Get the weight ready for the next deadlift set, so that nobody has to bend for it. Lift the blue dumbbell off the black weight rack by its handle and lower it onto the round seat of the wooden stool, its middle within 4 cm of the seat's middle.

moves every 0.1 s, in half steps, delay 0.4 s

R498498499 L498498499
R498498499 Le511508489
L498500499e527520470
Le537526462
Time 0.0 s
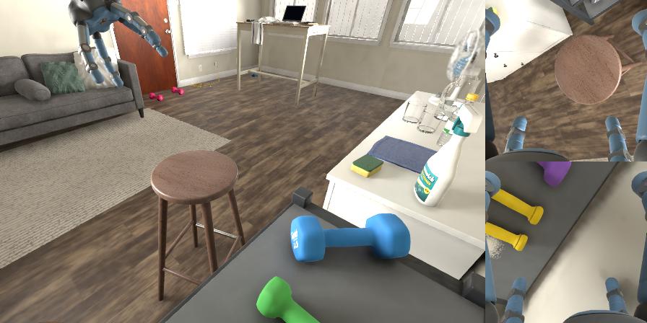C533 R478545195519598504559492420196t500390679i609500679m500609679r391500679e367500164 L434531418556581484456512411195t500610679i610500679m500390679r390500679e309505379

Le541526461
Le541524461
Le543520464
Le542518466
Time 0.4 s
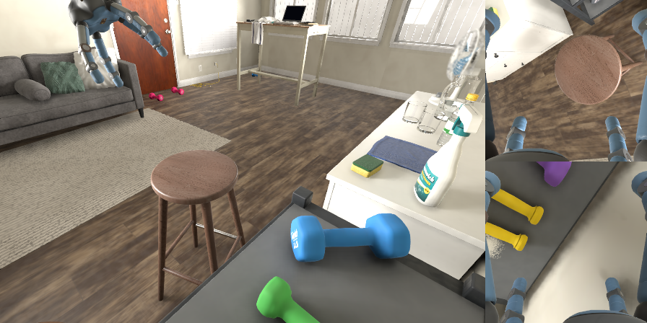C533 R478545195519598504559492420196t500390679i609500679m500609679r391500679e367500164 L434531418556581483456512411195t500610679i610500679m500390679r390500679e312507376

Le542518468
Le541516470
Le541514472
Le538510475
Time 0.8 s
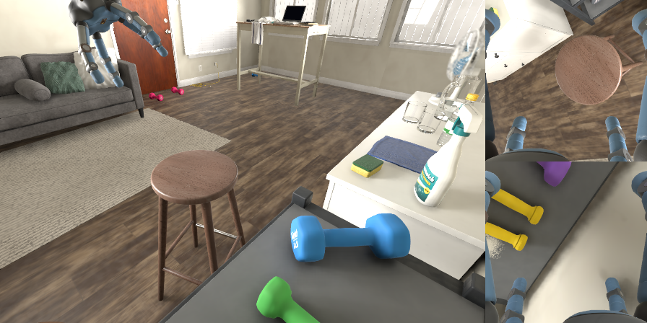C533 R478545195519598504559492420196t500390679i609500679m500609679r391500679e367500164 L434531418556581484456512411195t500610679i610500679m500390679r390500679e321512367

Le535510476
Le534508480
Le532506482
Le529506485
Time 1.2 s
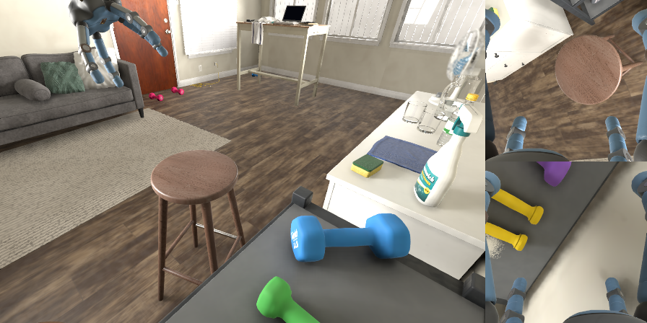C533 R478545195519598504559492420196t500390679i609500679m500609679r391500679e367500164 L434531418556581484456512411195t500610679i610500679m500390679r390500679e329515360

Le526504486
Le524504488
Le522502489
hold
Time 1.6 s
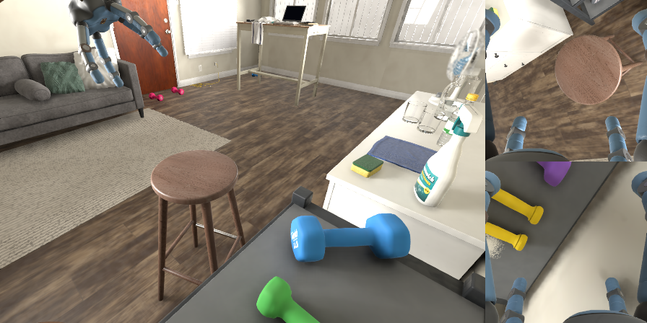C533 R478545195519598504559492420196t500390679i609500679m500609679r391500679e367500164 L435531418556581484456512411195t500610679i610500679m500390679r390500679e335517355

Le517502492
hold
L498498501e519502493
Le519502491
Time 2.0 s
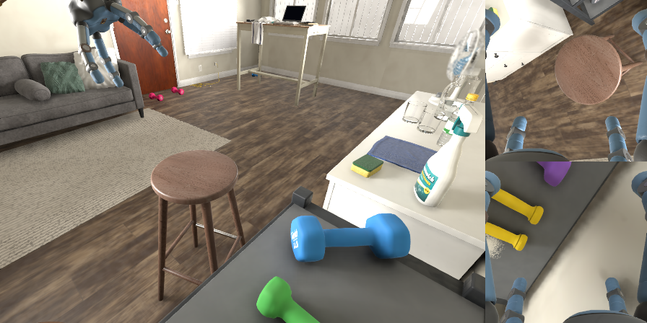C533 R478545195519598504559492420196t500390679i609500679m500609679r391500679e367500164 L434531418556581484456512411195t500610679i610500679m500390679r390500679e340517353

hold
Le512502495
hold
hold
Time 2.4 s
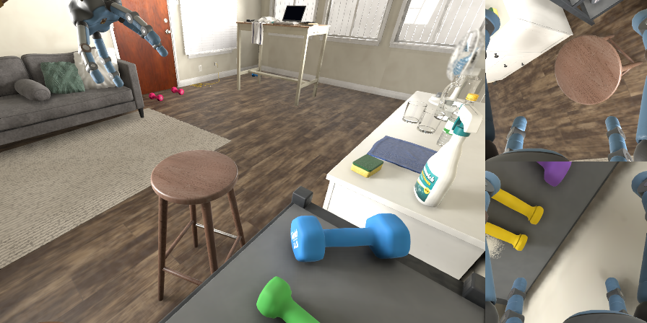C533 R478545195519598504559492420196t500390679i609500679m500609679r391500679e367500164 L434531418556581484456512411195t500610679i610500679m500390679r390500679e343518351

Le512500495
hold
hold
Le512502495
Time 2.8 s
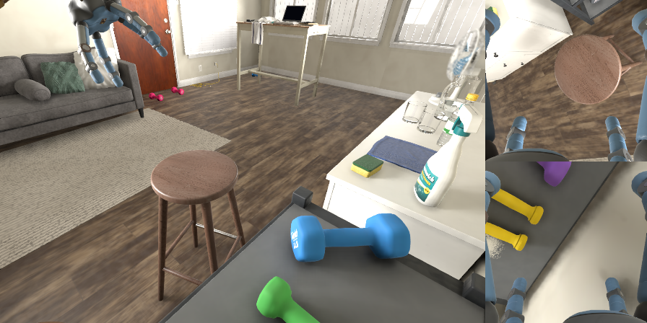C533 R478545195519598504559492420196t500390679i609500679m500609679r391500679e367500164 L434531418556581484456512411195t500610679i610500679m500390679r390500679e345518350

hold
hold
Le509500496
hold
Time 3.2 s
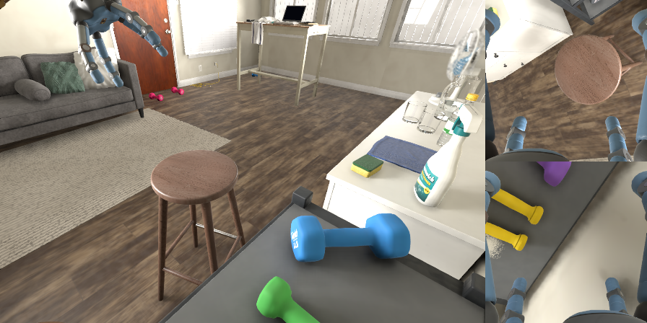C533 R478545195519598504559492420196t500390679i609500679m500609679r391500679e367500164 L434531418556581484456512411195t500610679i610500679m500390679r390500679e346518349

hold
Le509500496
hold
hold
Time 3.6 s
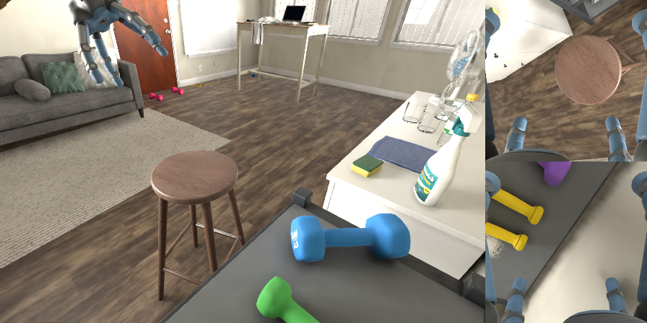C533 R478545195519598504559492420196t500390679i609500679m500609679r391500679e367500164 L434531418556581484456512411195t500610679i610500679m500390679r390500679e348518348

hold
Le509500496
hold
hold
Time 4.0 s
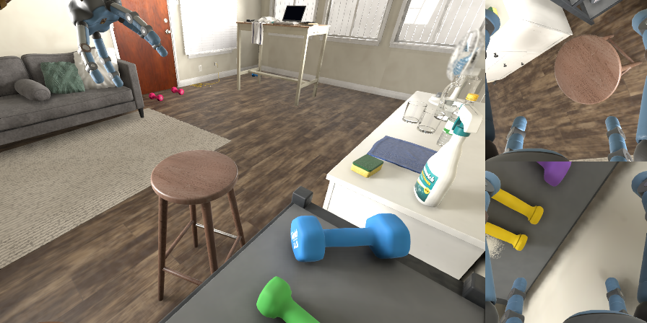C533 R478545195519598504559492420196t500390679i609500679m500609679r391500679e367500164 L434531418556581484456512411195t500610679i610500679m500390679r390500679e349518347

Le509500498
hold
hold
Le509500498
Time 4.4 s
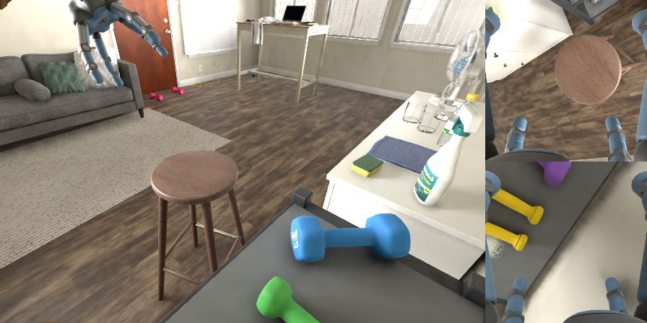C533 R478545195519598504559492420196t500390679i609500679m500609679r391500679e367500164 L434531418556581484456512411195t500610679i610500679m500390679r390500679e350518347

hold
hold
Le507500498
hold
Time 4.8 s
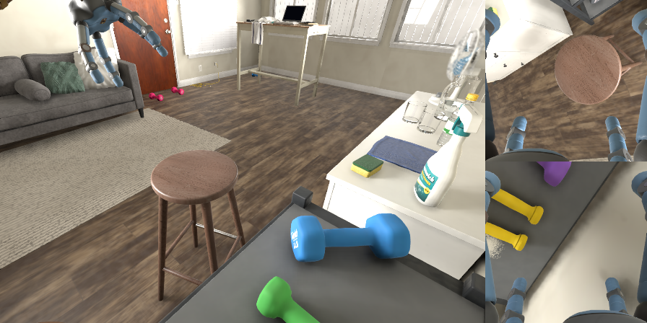C533 R478545195519598504559492420196t500390679i609500679m500609679r391500679e367500164 L434531418556581483456512411195t500610679i610500679m500390679r390500679e351518346

hold
L520498489501506498500t500498500i498500500m500502500r502500500e512500501
L544500476502514499500t500493500i493500500m500507500r507500500
L565502466505524497500t500488500i488500500m500512500r512500500
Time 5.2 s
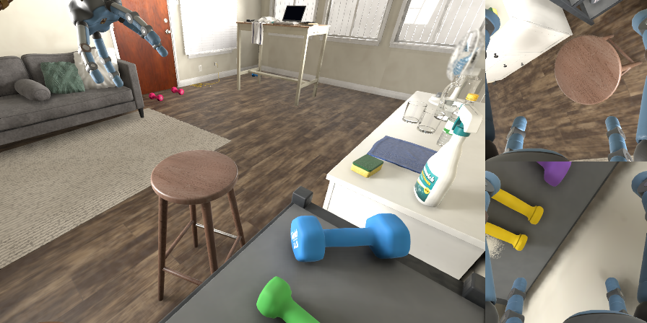C533 R478545195519598504559492420196t500390679i609500679m500609679r391500679e367500164 L434531418556581484456512411195t500610679i610500679m500390679r390500679e353518345

L575502460507530498500t500489500i488500500m500512500r512500500
L575502460507532498500t500492500i489500500m500511500r511500500
L569502465507534496500t500495500i489500500m500511500r511500500
L565504466507534496500t500495500i489500500m500511500r511500500
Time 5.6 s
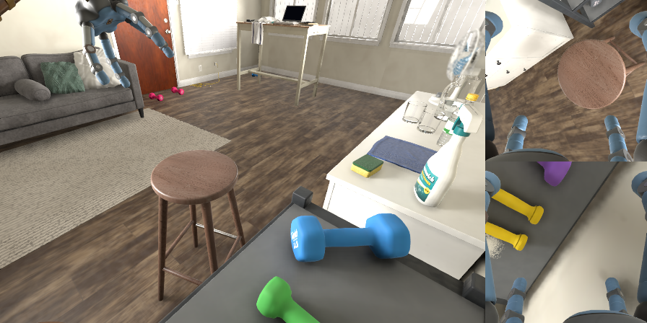C533 R478544195519598504559492420196t500390679i609500679m500609679r391500679e367500164 L441531414555581480449514415190t500605679i605500679m500395679r395500679e355518346

L560504468507534496500t500494500i489500500m500511500r511500500
L558504470507534496500t500493500i489500500m500511500r511500500
L557504472507534496500t500492500i489500500m500511500r511500500
L557504472507534496500t500491500i488500500m500512500r512500500e524486556
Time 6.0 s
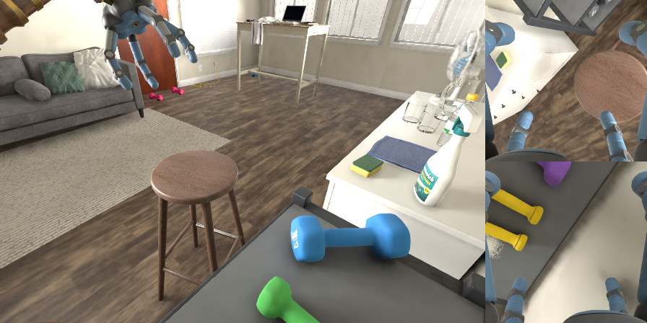C533 R478545195519598504559492420196t500390679i609500679m500609679r391500679e367500164 L458532405550582472430519431164t500594679i590500679m500410679r410500679e358518354

L555504473507534496500t500491500i488500500m500512500r512500500
L552506475507534496500t500491500i488500500m500512500r512500500
L553506473505534497500t500491500i488500500m500512500r512500500
L552506475505532497500t500491500i488500500m500512500r512500500
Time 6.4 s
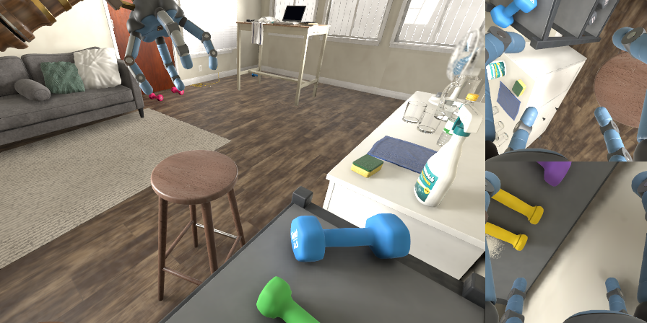C533 R478545195519598504559492420196t500390679i609500679m500609679r391500679e367500164 L471534398543583464415524454142t500585679i577500679m500423679r423500679e363516364

L553506473507532496500t500490500i488500500m500512500r512500500
L553506473507534496500t500488500i494500500m500506500r506500500
L553506471507534496500t500488500i494500500m500506500r506500500
L555508471507532496500t500488500i496500500m500504500r504500500
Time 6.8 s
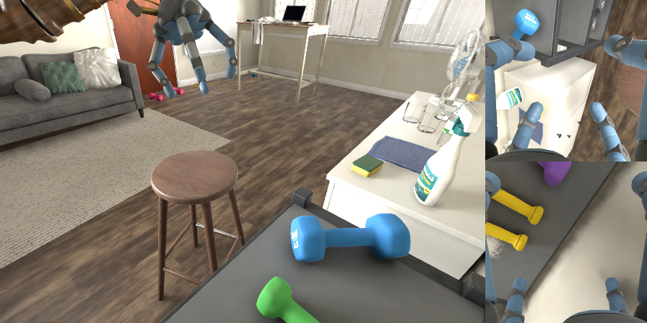C533 R478545195519598504559492420196t500390679i609500679m500609679r391500679e367500164 L484536392533584457406527480117t500573679i563500679m500437679r437500679e370512377

L557508472507534496500t500497499i495500499m500505499r505500499
L558510470507534496500t500487496i479500494m500521494r521500494
L560510468507532496500t500495500i499500500m500501500r501500500e571452529
L563512465507532496500t500491498i490500497m500510497r510500497
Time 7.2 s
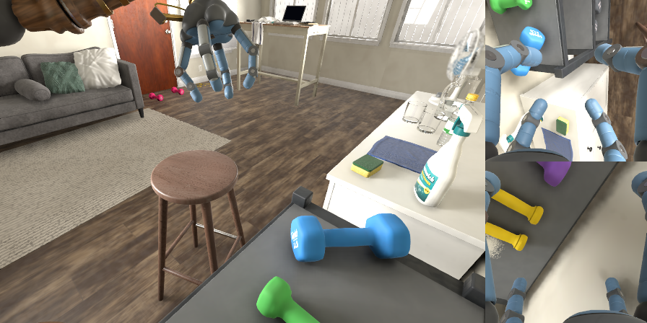C533 R478545195519598504559492420196t500390679i609500679m500609679r391500679e367500164 L494537386525586455404529504096t500561679i554500679m500446679r446500679e381505387

L568514464507534496500t500502502i510500503m500490503r490500503
L572518461507532496500
L572518461507528496500
L561514467505522495500
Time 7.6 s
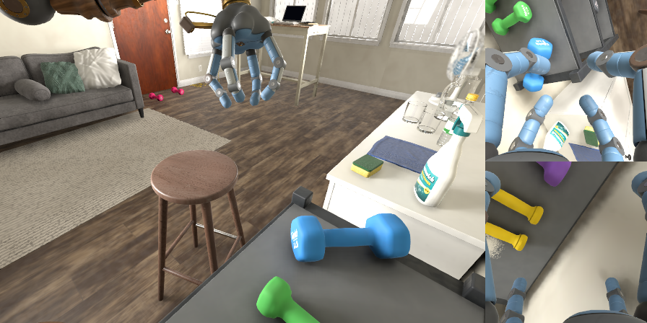C533 R478545195519598504559492420196t500390679i609500679m500609679r391500679e367500164 L510541378513588454411530533072t500549678i543500677m500457677r457500677e396496394

L544510475505514497500
L522504487503506497500
hold
hold
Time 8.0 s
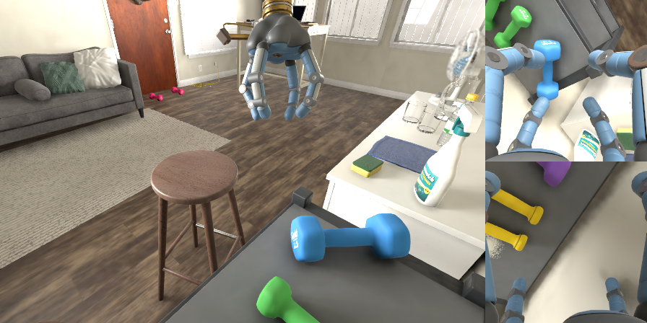C533 R478545195519598504559492420196t500390679i609500679m500609679r391500679e367500164 L524545371504590456421530553080t500551679i549500679m500451679r451500679e416483394

L496498501
hold
hold
hold
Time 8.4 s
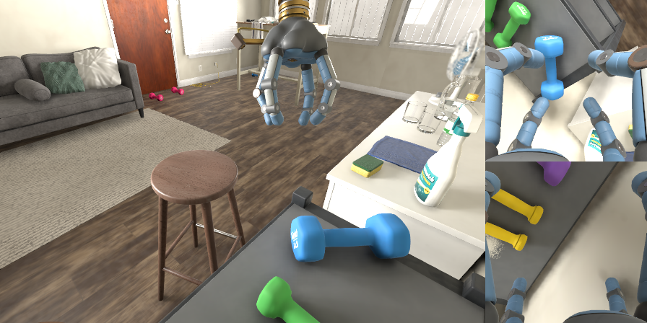C533 R478545195519598504559492420196t500390679i609500679m500609679r391500679e366500164 L530546367503591458425530560082t500551679i550500679m500450679r450500679e424477391

hold
Re509504498 Le508498502
hold
Re511510497 Le508504500
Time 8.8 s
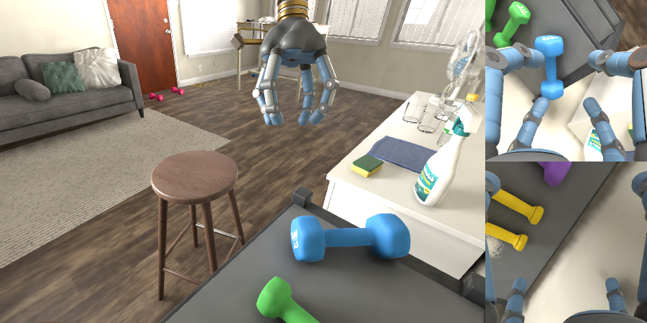C533 R478545195519598504559492420196t500390679i609500679m500609679r391500679e366500164 L530546367503591458425530559082t500551679i550500679m500450679r450500679e424478391

Re512512495 Le508508500
R498498499e512516495 L496498499e508510502
Re514516495 Le508510502
Re514518493 Le508514502
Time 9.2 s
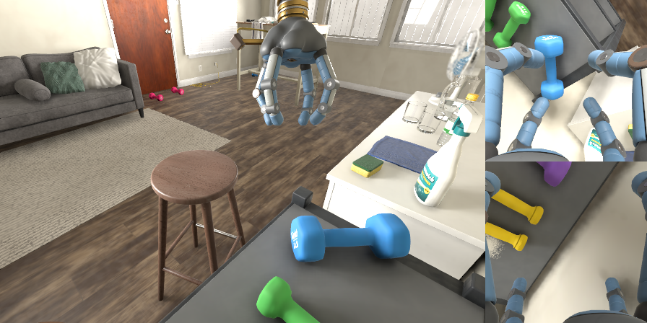C533 R478544195519598504559492420196t500390679i609500679m500609679r391500679e367500164 L530546367503591458425530559082t500551679i550500679m500450679r450500679e423478392

Re514518493 Le510514501
Re517520492 Le510516501
Re517522492 Le510518503
Re519524491 Le511520505
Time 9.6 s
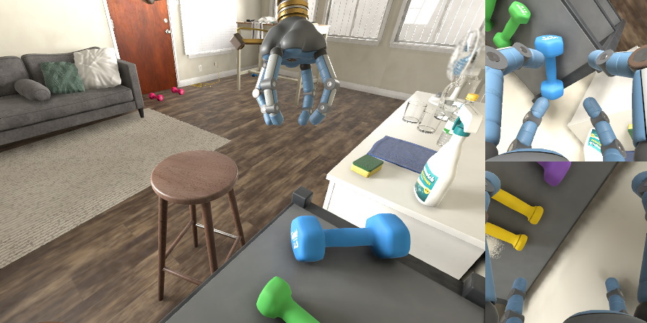C533 R478544195519598504559492420196t500390679i609500679m500609679r391500679e368504163 L530546367503591458425530559082t500551679i550500679m500450679r450500679e423482393

Re519524491 Le512520503
Re521526491 Le512522503
Re522526489 Le512522503
R498496501e523526490 Le512522503
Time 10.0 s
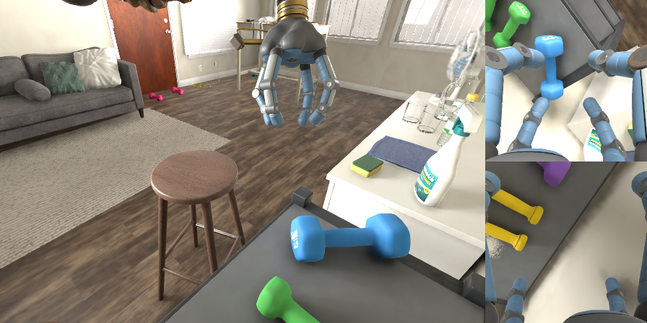C533 R478544195519598504559492420196t500390679i609500679m500609679r391500679e370509161 L530546367503591458425530559082t500551679i550500679m500450679r450500679e423487394

Re523524490 Le512522503
Re522524489 Le514522504
Re523524490 Le514520504
Re523524490 Le514520504
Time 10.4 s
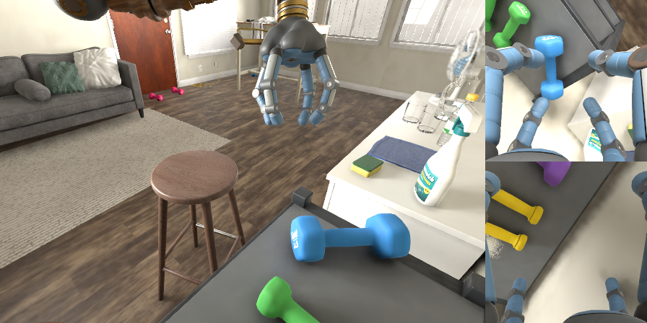C533 R478544195519598504559492420196t500390679i609500679m500609679r391500679e373514159 L530546367503591458425530559082t500551679i550500679m500450679r450500679e424493395

Re523524490 Le514520504
Re524522488 Le514520504
Re524522488 Le514520502
Re525522490 Le514520502
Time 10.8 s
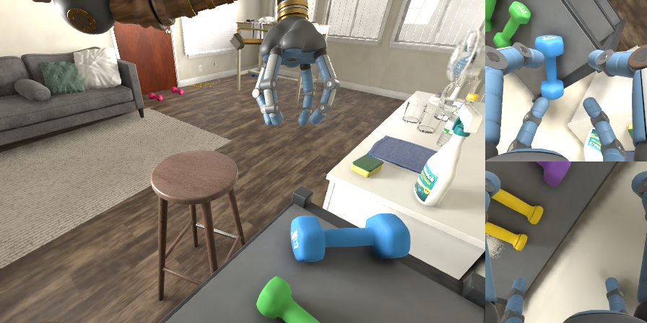C533 R478544195519598504559492420196t500390679i609500679m500609679r391500679e377520157 L530546367503591458425530559082t500551679i550500679m500450679r450500679e425500397

Re523522490 Le514518502
Re524518486 Le514518502
Re525510478 Le514518502
Re524504471 Le514518502
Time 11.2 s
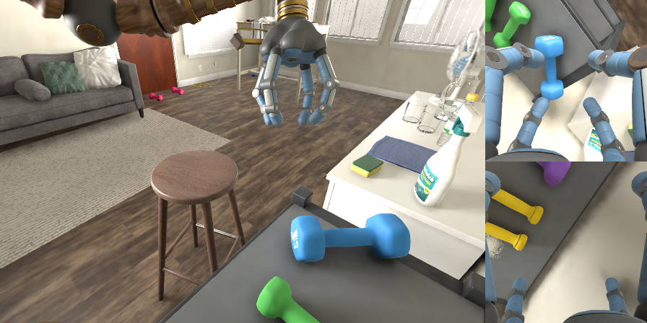C533 R478544195519598504559492420196t500390679i609500679m500609679r391500679e381526155 L530546367503591458425530559082t500551679i550500679m500450679r450500679e426506398

R498500499e523500469 Le514518502
Re522500471 Le514518502
Re522502473 Le514518502
Re523502475 Le516518502
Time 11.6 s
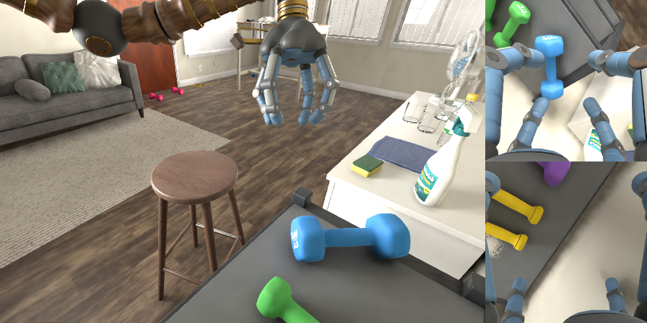C533 R478544195519598504559492420196t500390679i609500679m500609679r391500679e385530151 L530546367503591458425530559082t500551679i550500679m500450679r450500679e427511399

Re523502477 Le516518502
Re522502479 Le516516500
Re520500480 Le515516500
Re519500482 Le515516500
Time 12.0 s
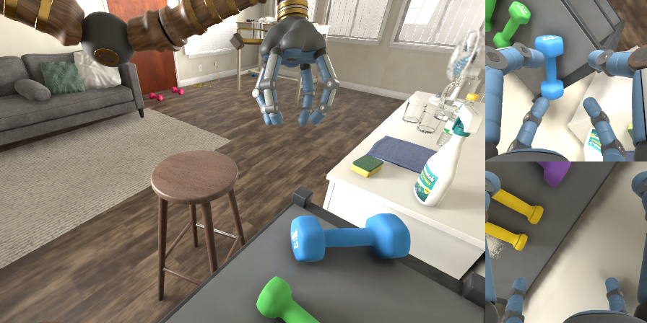C533 R478544195519598504559492420196t500390679i609500679m500609679r391500679e389530145 L530546367503591458425530559082t500551679i550500679m500450679r450500679e429517400

Re519502482 Le515514500
Re521504485 Le515514500
Re520504487 Le515514500
Re518504486 Le515514500
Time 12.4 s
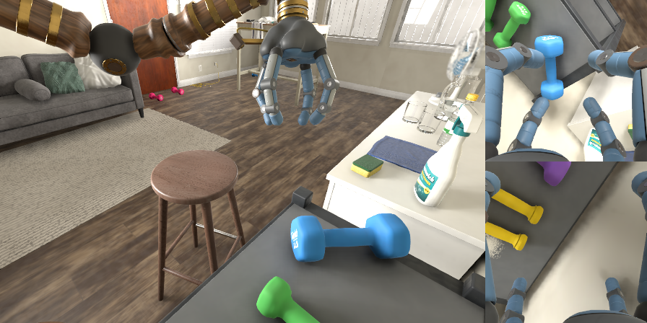C533 R478544195519598504559492420196t500390679i609500679m500609679r391500679e393531140 L530546367503591458425530559082t500551679i550500679m500450679r450500679e431521401

R498500501e518504488 L498500501e513512499
Re515502492 Le511510499
Re512502493 Le511506499
Re510502494 Le509504498
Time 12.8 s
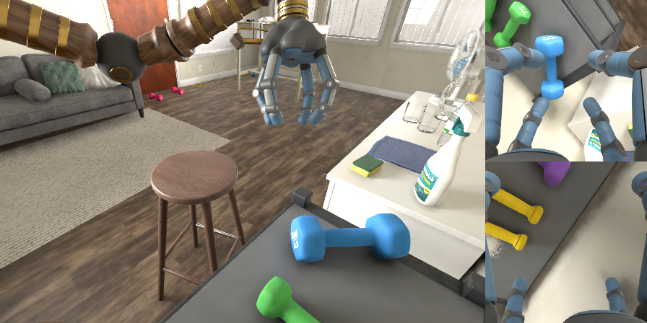C533 R478544195519598504559492420196t500390679i609500679m500609679r391500679e397531136 L530546367503591458425530559082t500551679i550500679m500450679r450500679e433526402

Re509502496 Le509504498
hold
Re507502498 Le507502498
hold
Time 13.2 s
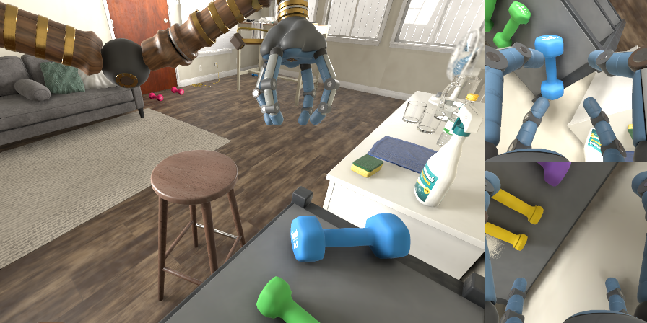C533 R478544195519598504559492420196t500390679i609500679m500609679r391500679e399532134 L530546367503591458425530559082t500551679i550500679m500450679r450500679e435529402

hold
hold
hold
hold
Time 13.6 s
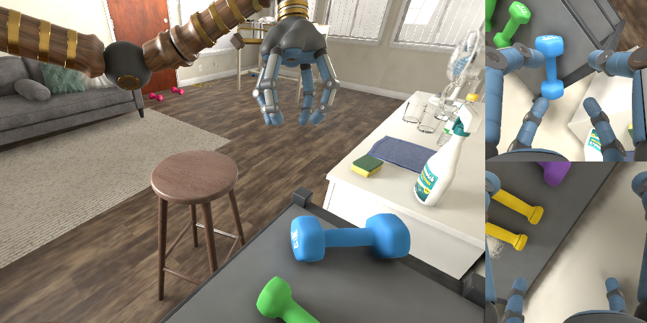C533 R478544195519598504559492420196t500390679i609500679m500609679r391500679e400532133 L530546367503591458425530559082t500551679i550500679m500450679r450500679e436530402

L517506490e513482497
L537514479e524464496
R498500499 L554522469e532448490
L566528462e541448470
L570534456e547458448
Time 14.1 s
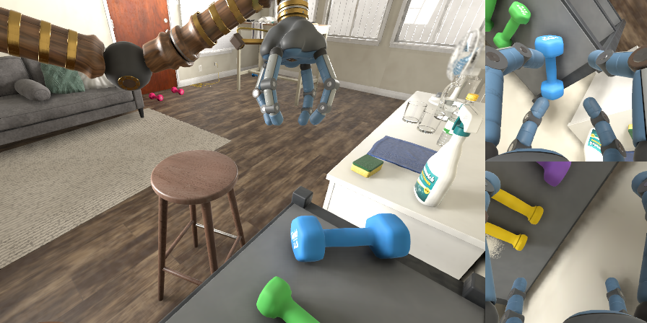C533 R478544195519598504559492420196t500390679i609500679m500609679r391500679e400532133 L530546367503591458425530559082t500551679i550500679m500450679r450500679e436531402

L568538454
L562544454
L553546458
L534544468
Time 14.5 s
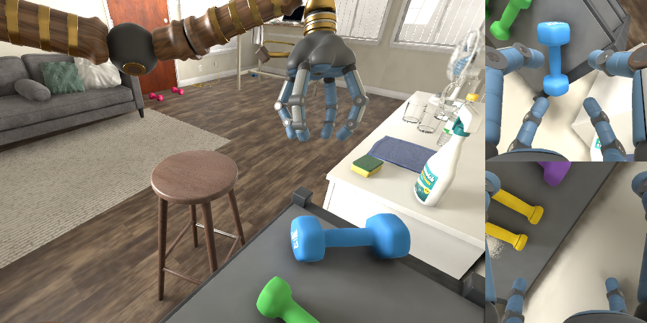C533 R478544195519598504559492420196t500390679i609500679m500609679r391500679e400532133 L542551361502591458425529560082t500551679i550500679m500450679r450500679e442521400

L517536476
R497498503 L505522489
hold
L496500501
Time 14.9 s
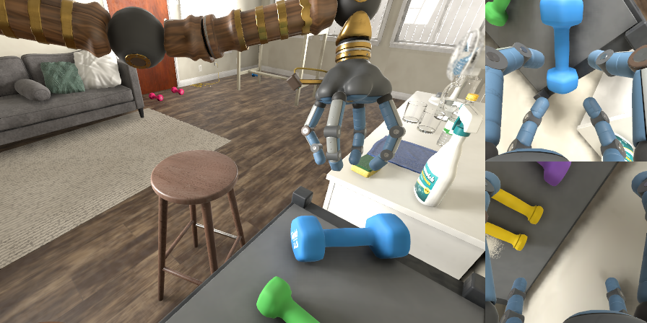C533 R478545195519598504559492420196t500390679i609500679m500609679r391500679e400532133 L556561351502590457425529560082t500551679i550500679m500450679r450500679e452514385

L496500501500500500500
hold
hold
hold
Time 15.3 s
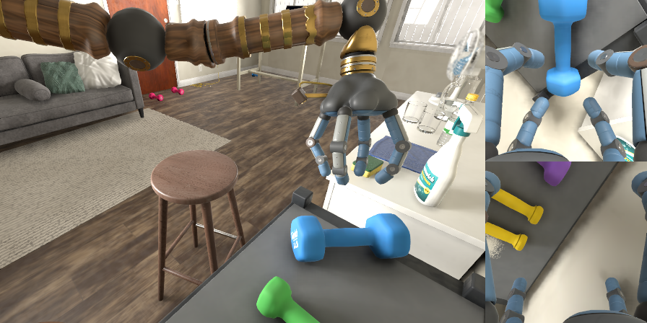C533 R478545195519598504559492420196t500390679i609500679m500609679r391500679e400532133 L559566348503591458425530559082t500551679i550500679m500450679r450500679e453514381

L496498501
hold
L493496502
hold
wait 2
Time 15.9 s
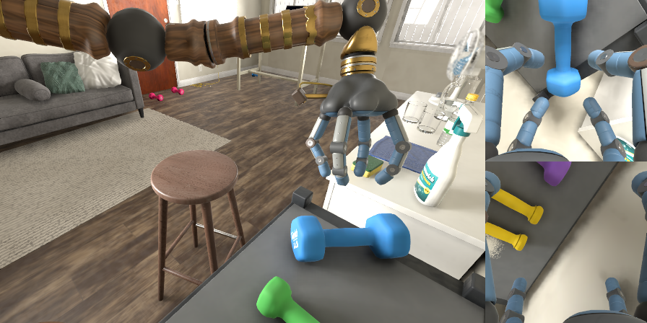C533 R478545195519598504559492420196t500390679i609500679m500609679r391500679e400532133 L559566347502591458425530559082t500551679i550500679m500450679r450500679e453514381

L494516490
L495536478
L496554468
L497564464
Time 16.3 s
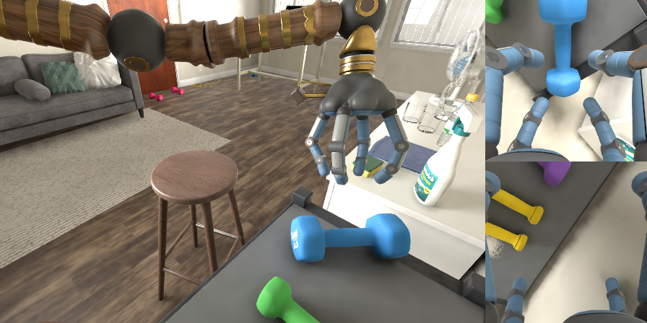C533 R478545195519598504559492420196t500390679i609500679m500609679r391500679e400532133 L559566348502591458425530559082t500551679i550500679m500450679r450500679e453515382

L496570462
L497568464
L498562470
L496550476t500497500i497500500m500503500r503500500
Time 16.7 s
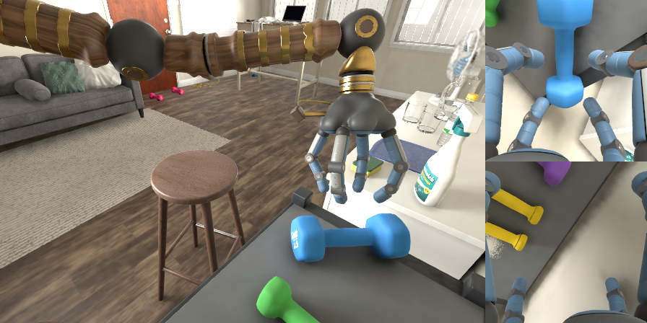C533 R478545195519598504559492420196t500390679i609500679m500609679r391500679e400532133 L559576342502591458425529560082t500551679i550500679m500450679r450500679e453518379

L496540482t500496499i495500499m500505499r505500499
L497528487t500489497i484500495m500516495r516500495
L496520491t500496500i496500500m500504500r504500500
L497514495t500493501i494500501m500506501r506500501
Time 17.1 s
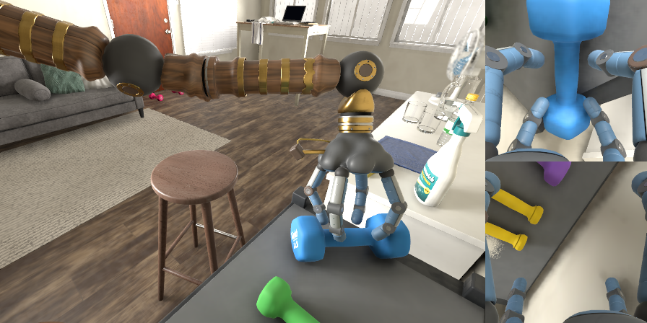C533 R478545195519598504559492420196t500390679i609500679m500609679r391500679e400532133 L559590334502591458425529560082t500551679i550500679m500450679r450500679e453524373

L497510495t500492501i493500502m500507502r507500502
L495508497t500489501i490500501m500510501r510500501
L495506497t500489500i488500500m500512500r512500500
L496504499t500489500i488500500m500512500r512500500
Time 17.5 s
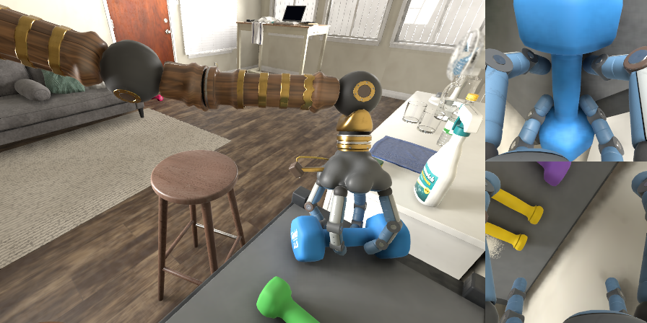C533 R478545195519598504559492420196t500390679i609500679m500609679r391500679e400532133 L559597331502591458425529560064t500543678i541500677m500459677r459500677e453526369

L496502499t500488500i487500500m500513500r513500500
L496502501t500488500i487500500m500513500r513500500
Lt500497498i494500497m500506497r506500497
Lt500490492i484500488m500516488r516500488
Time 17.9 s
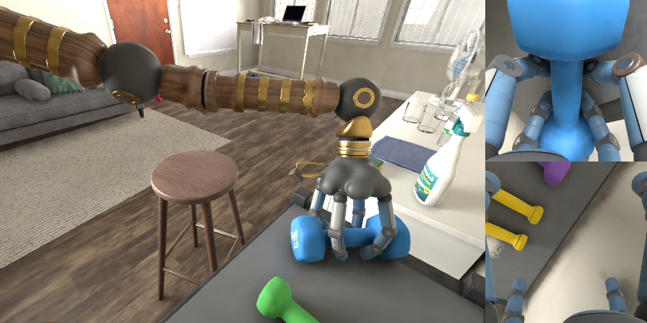C533 R478545195519598504559492420196t500390679i609500679m500609679r391500679e400532133 L559599330502591458425529560042t500530679i531500679m500469679r469500679e453527367

Lt500480485i472500477m500529477r527500478
Lt500475483i467500474m500533474r531500475
L495488503t500479486
L497472503t500482488i473501480m499527480r524499482
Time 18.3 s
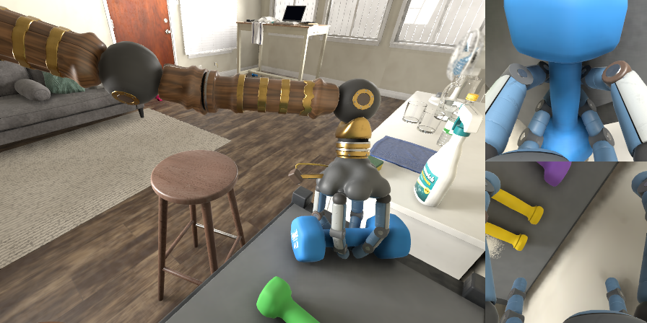C533 R478545195519598504559492420196t500390679i609500679m500609679r391500679e400532133 L559600330502591458425529560022t500522679i520500678m500480678r482500678e453527367

R493496502 L497458505i474501481
L495438505e510474511
L494416507i474501480r525498481e510466517
L492400508
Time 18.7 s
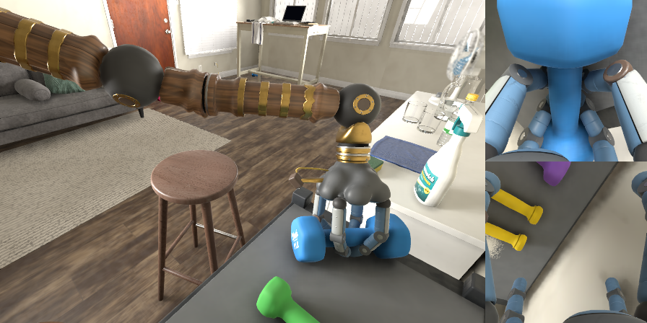C533 R478545195519598504559492420196t500390679i609500679m500609679r391500679e400532133 L559601330502591458425529560006t500515672i511499671m501489671r491501670e453527367

L490378516t500480487i475501481r526495480
R496498501 L488394515
L490420514m503525480
L492456508
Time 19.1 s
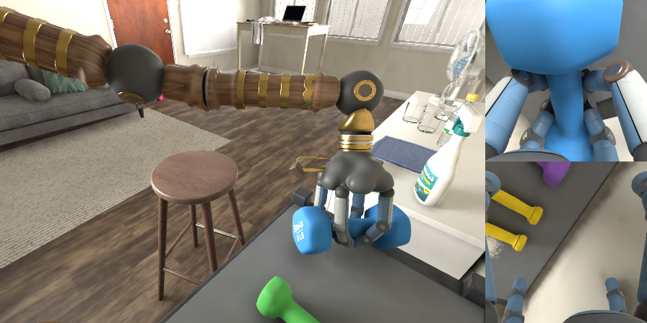C533 R478545195519598504559492420196t500390679i609500679m500609679r391500679e400532132 L559596330502591458425529559005t500515673i509499670m498491671r490505671e452527371

Lt500480487r526495480
L496476501m503526480
hold
L492472506r527495479
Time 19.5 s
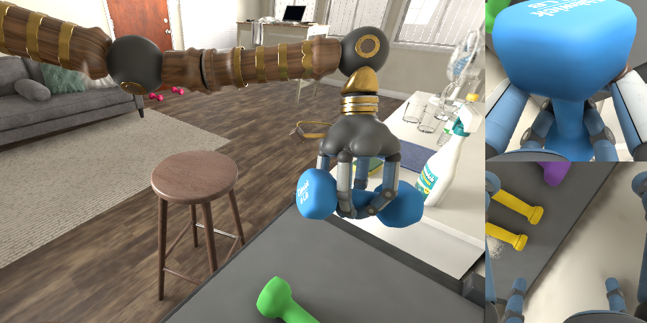C533 R478545195519598504559492420196t500390679i609500679m500609679r391500679e400532133 L557579332502590457425530559004t500515673i507501670m497491671r490505671e451524377

L480464522503498497500
L465458538503492497500
L450454557502486499500
R493496502 L438450570502484499500e452538564
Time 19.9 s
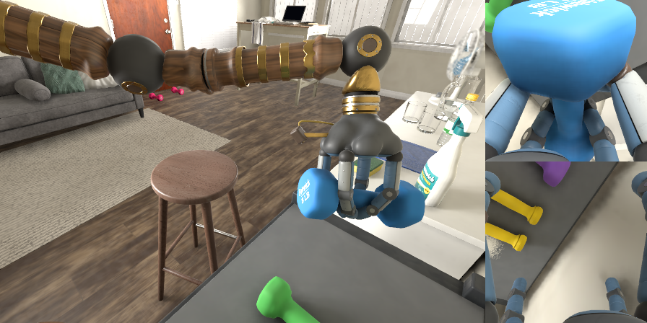C533 R478545195519598504559492420196t500390679i609500679m500609679r391500679e400532133 L557579332501590457425529559004t500515674i507501670m497491671r490505671e451524377

L431452579502480499500e442540571
L426456582502476499500e438540568
L424460581504472501500e435540557
L425462579504470501500e435538551
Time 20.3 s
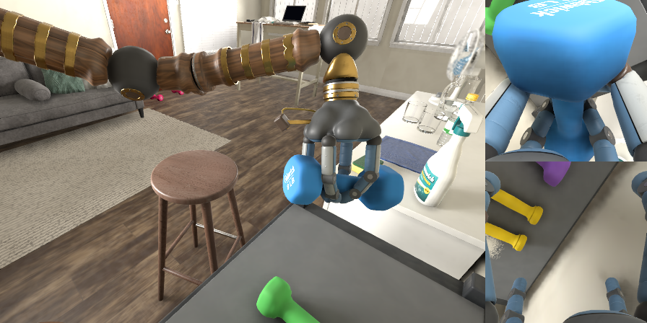C533 R478545195519598504559492420196t500390679i609500679m500609679r391500679e400532132 L550575341505590457421529553004t500515674i506501670m497491672r490505672e445530385

L425466577504470501500e436534545
L425470579504468501500e435534541
L425470579504466501500e431522550
L424472581505466503500e424500569
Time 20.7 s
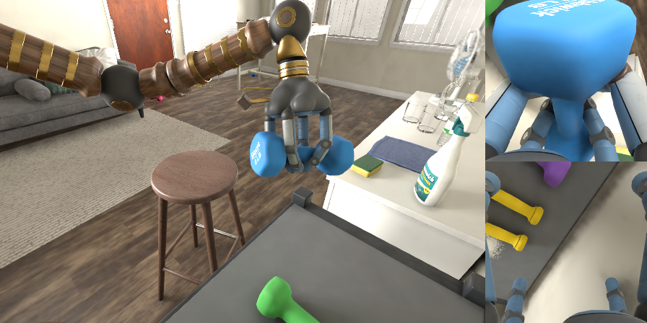C533 R478545195519598504559492420196t500390679i609500679m500609679r391500679e400532133 L534570358513590460411529536004t500515674i506501670m497491672r490505672e430543401

L425472579503466503500e422494568
L426474577503464503500e422494560
L424478575505464503500e422496552
L424478575505466503500
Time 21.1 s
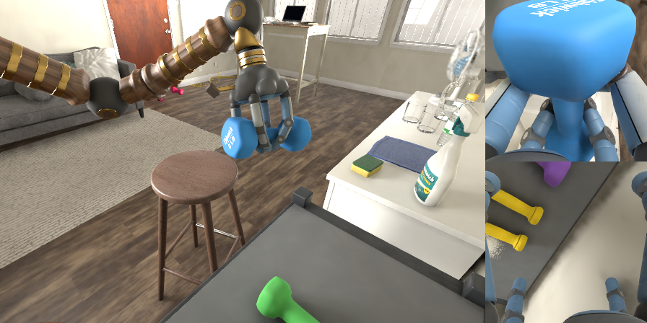C533 R478545195519598504559492420196t500390679i609500679m500609679r391500679e400533133 L519568376523591465405529512004t500515674i506501670m497491672r490505672e413552411

L426480577503466503500
L426482575506464502500
L424484575505466503500
L424488575505468503500
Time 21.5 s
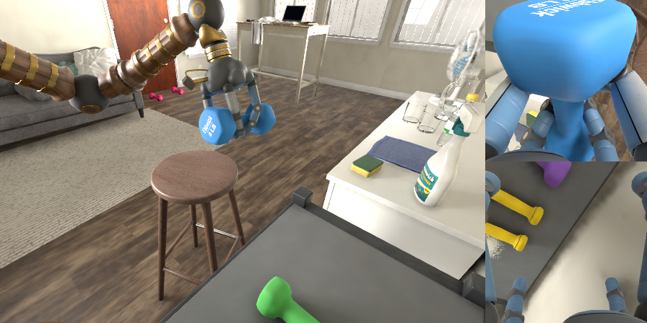C533 R478544196519598504559492420196t500390679i609500679m500609679r391500679e400532133 L503567394530591473405527486004t500515674i506501670m497491672r490505672e394554423

L426496575505468503500
L427502572505470503500
L430514568505472503500e446526486
L435526563505474503500e447528480
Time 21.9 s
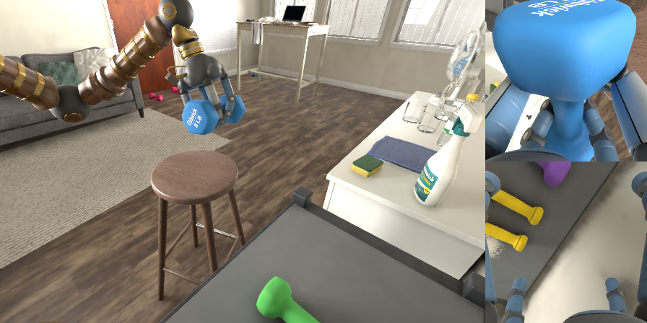C533 R478545196519598504559492420196t500390679i609500679m500609679r391500679e400532133 L488568411536592482412527461004t500515674i506501670m497491672r490505672e378562423

L444544553503478505500e454532471
L454560541503482505500e460534462
L466574528505488505500e470536457
L477578517505494503500e475532456
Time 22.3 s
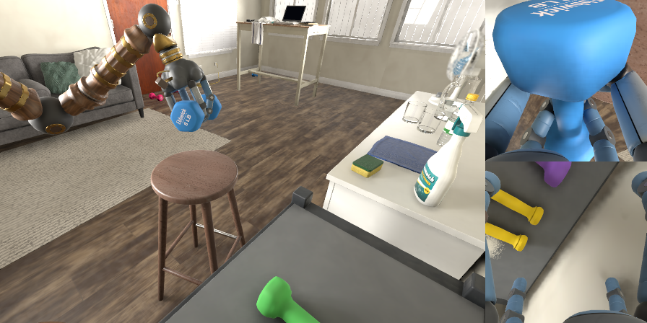C533 R478544196519598504559492420196t500390679i609500679m500609679r391500679e400532133 L473575428539592491423527442004t500515674i506501670m497491672r490505672e363570418

L486580507e482528458
L490574499e490524460
L493562496e507526452
L495546497e522526448
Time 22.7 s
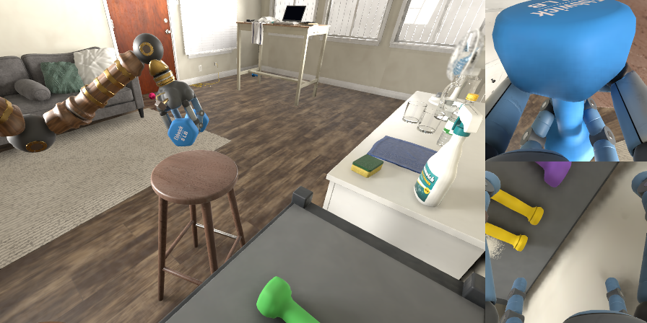C533 R478545196519598504559492420196t500390679i609500679m500609679r391500679e400532133 L465594438539592496431526433004t500515674i506501670m497491672r490505672e353579407

L495530495e524520455
L495518495e519514466
L493508494e514508479
L493502496e512504487
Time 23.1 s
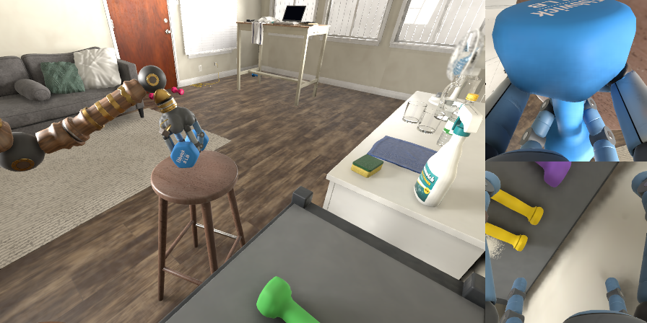C533 R478544196519598504559492420196t500390679i609500679m500609679r391500679e400532133 L463615439539592496431526433004t500515674i506501670m497491672r490505672e351587394

L494500498505500505500t500479486i476499481m503527479
L494502498
L494496498
L494488500
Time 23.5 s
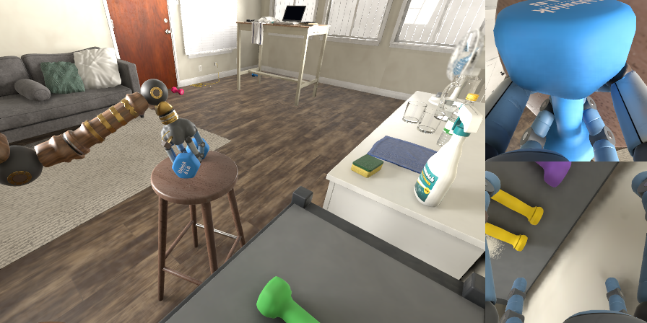C533 R478545196519598504559492420196t500390679i609500679m500609679r391500679e400532133 L463623439539592496431527433004t500515674i507501670m498491672r491505671e355591384

R497498497 Lr526496479
hold
hold
L494484500
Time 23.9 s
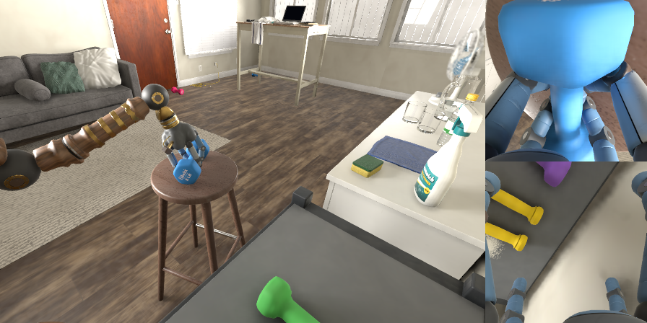C533 R478545195519598504559492420196t500390679i609500679m500609679r391500679e400532133 L464626438538593499430528434004t500515674i507501670m498491672r492504671e356592381

hold
hold
R496498499 L494480500t500482489i480499485m502522484r522496484
L496496501494500500500t500493496i492500495m501509495r509499495
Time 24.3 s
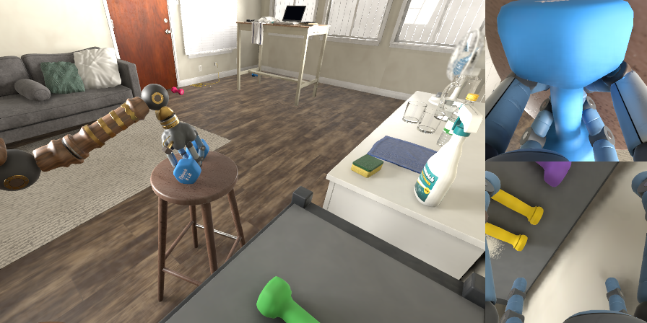C533 R478545195519598504559492420196t500390679i609500679m500609679r391500679e400532133 L463626439538593500430528434004t500515674i507501670m498491672r492504671e356592380

L494494498t500501500i500500501m501500500r499500500
L492484500i501500500m500499500
L492480498t500501500i501500499m500499499r499500499
L490476497t500501499i501500498m500499499r499499499
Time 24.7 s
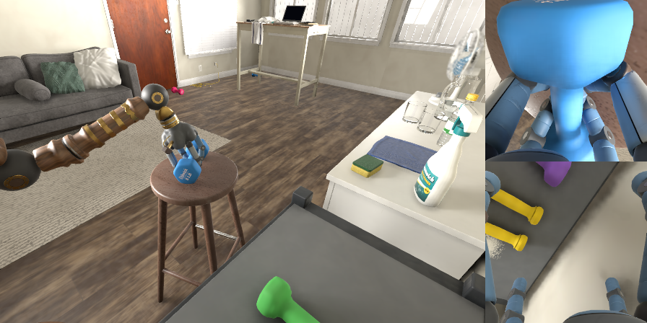C533 R478545196519598504559492420196t500390679i609500679m500609679r391500679e400532133 L464626439538592500430528434005t500516674i507501671m498491672r491504671e356592381

R497498497 L488472497497500503500t500504499i505500499m499494500r494498500
L486468496t500512500i518499503m500481503r481495503
L484458498t500519500i529499504m501470504r472495503
L480450497t500524499i537499504m501463503r466494502
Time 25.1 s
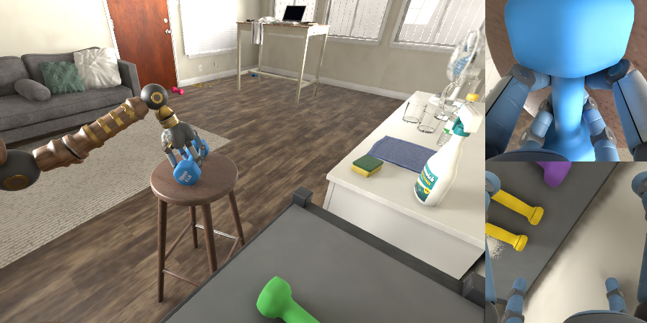C533 R478545196519598504559492420196t500390679i609500679m500609679r391500679e400532133 L463626439539592499431528434013t500520676i512501673m499488673r488506673e356592380

L478440498t500525498i531500503m501471502r466493499
L473434499t500521498i516500502m501485502r472492498
L469432500t500503501i504500501m500497501r494497501
L467426501t500493502i498500501r507500502
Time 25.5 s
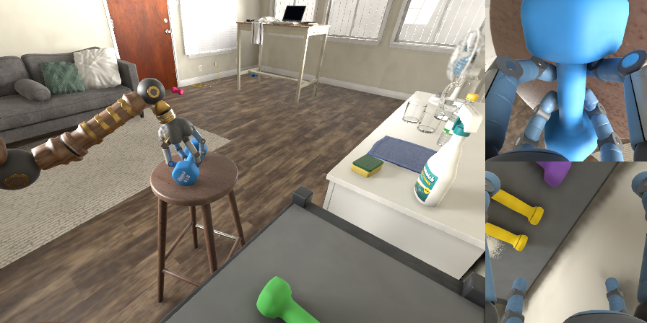C533 R478544195519598504559492420196t500390679i609500679m500609679r391500679e400532133 L461620439539592498431528434056t500542679i533500676m499466676r463506678e355592381

L467426499t500490502m500502500r512502502
L469432500i499500500e495484540
L475446500
L482462499
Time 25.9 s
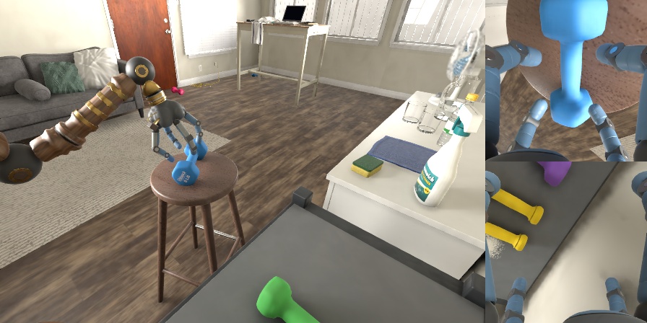C533 R478545195519598504559492420196t500390679i609500679m500609679r391500679e400533133 L455605439538592498431527433095t500560678i554500679m500446679r437498677e355590385

L492480500
hold
hold
hold
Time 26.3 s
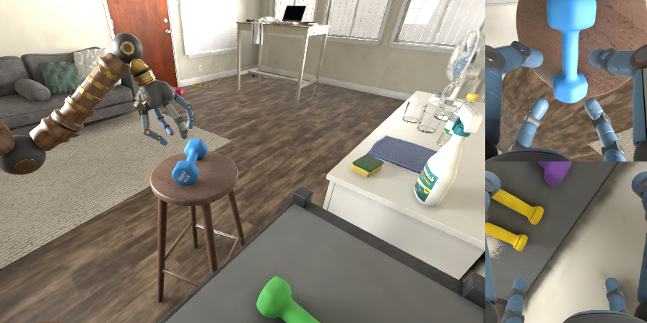C533 R478545195519598504559492420196t500390679i609500679m500609679r391500679e401533133 L449591439538593498431527433086t500553679i553500679m500447678r447500679e354588392

hold
hold
hold
hold
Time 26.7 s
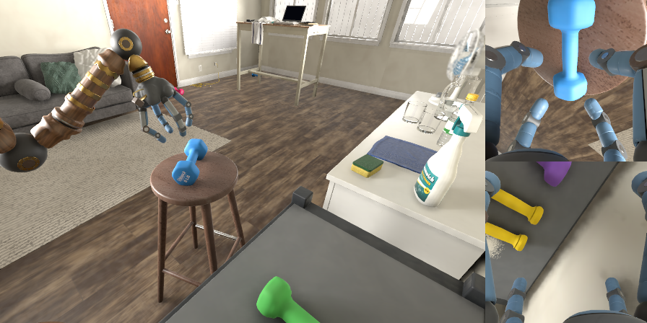C533 R478545195519598504559492420196t500390679i609500679m500609679r391500679e401533133 L449589439537593498430526433086t500553679i553500679m500447678r447500679e354587394

hold
hold
hold
hold
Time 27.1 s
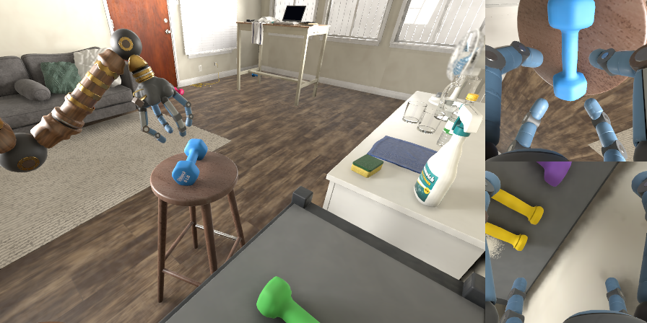C533 R478545195519598504559492420196t500390679i609500679m500609679r391500679e401533133 L449589439537593498430526433086t500553679i553500679m500447678r447500679e354587394

hold
hold
hold
hold
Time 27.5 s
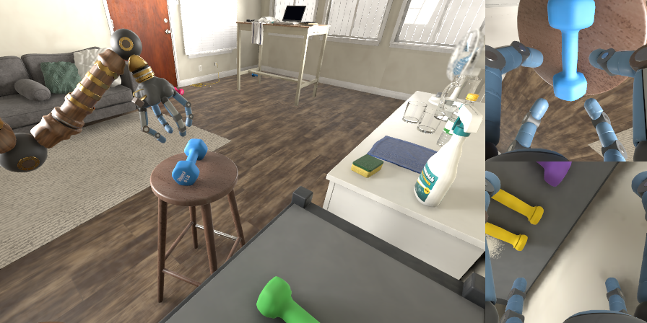C533 R478545195519598504559492420196t500390679i609500679m500609679r391500679e401533133 L449589439537593498430526433086t500553679i553500679m500447678r447500679e354587394

done
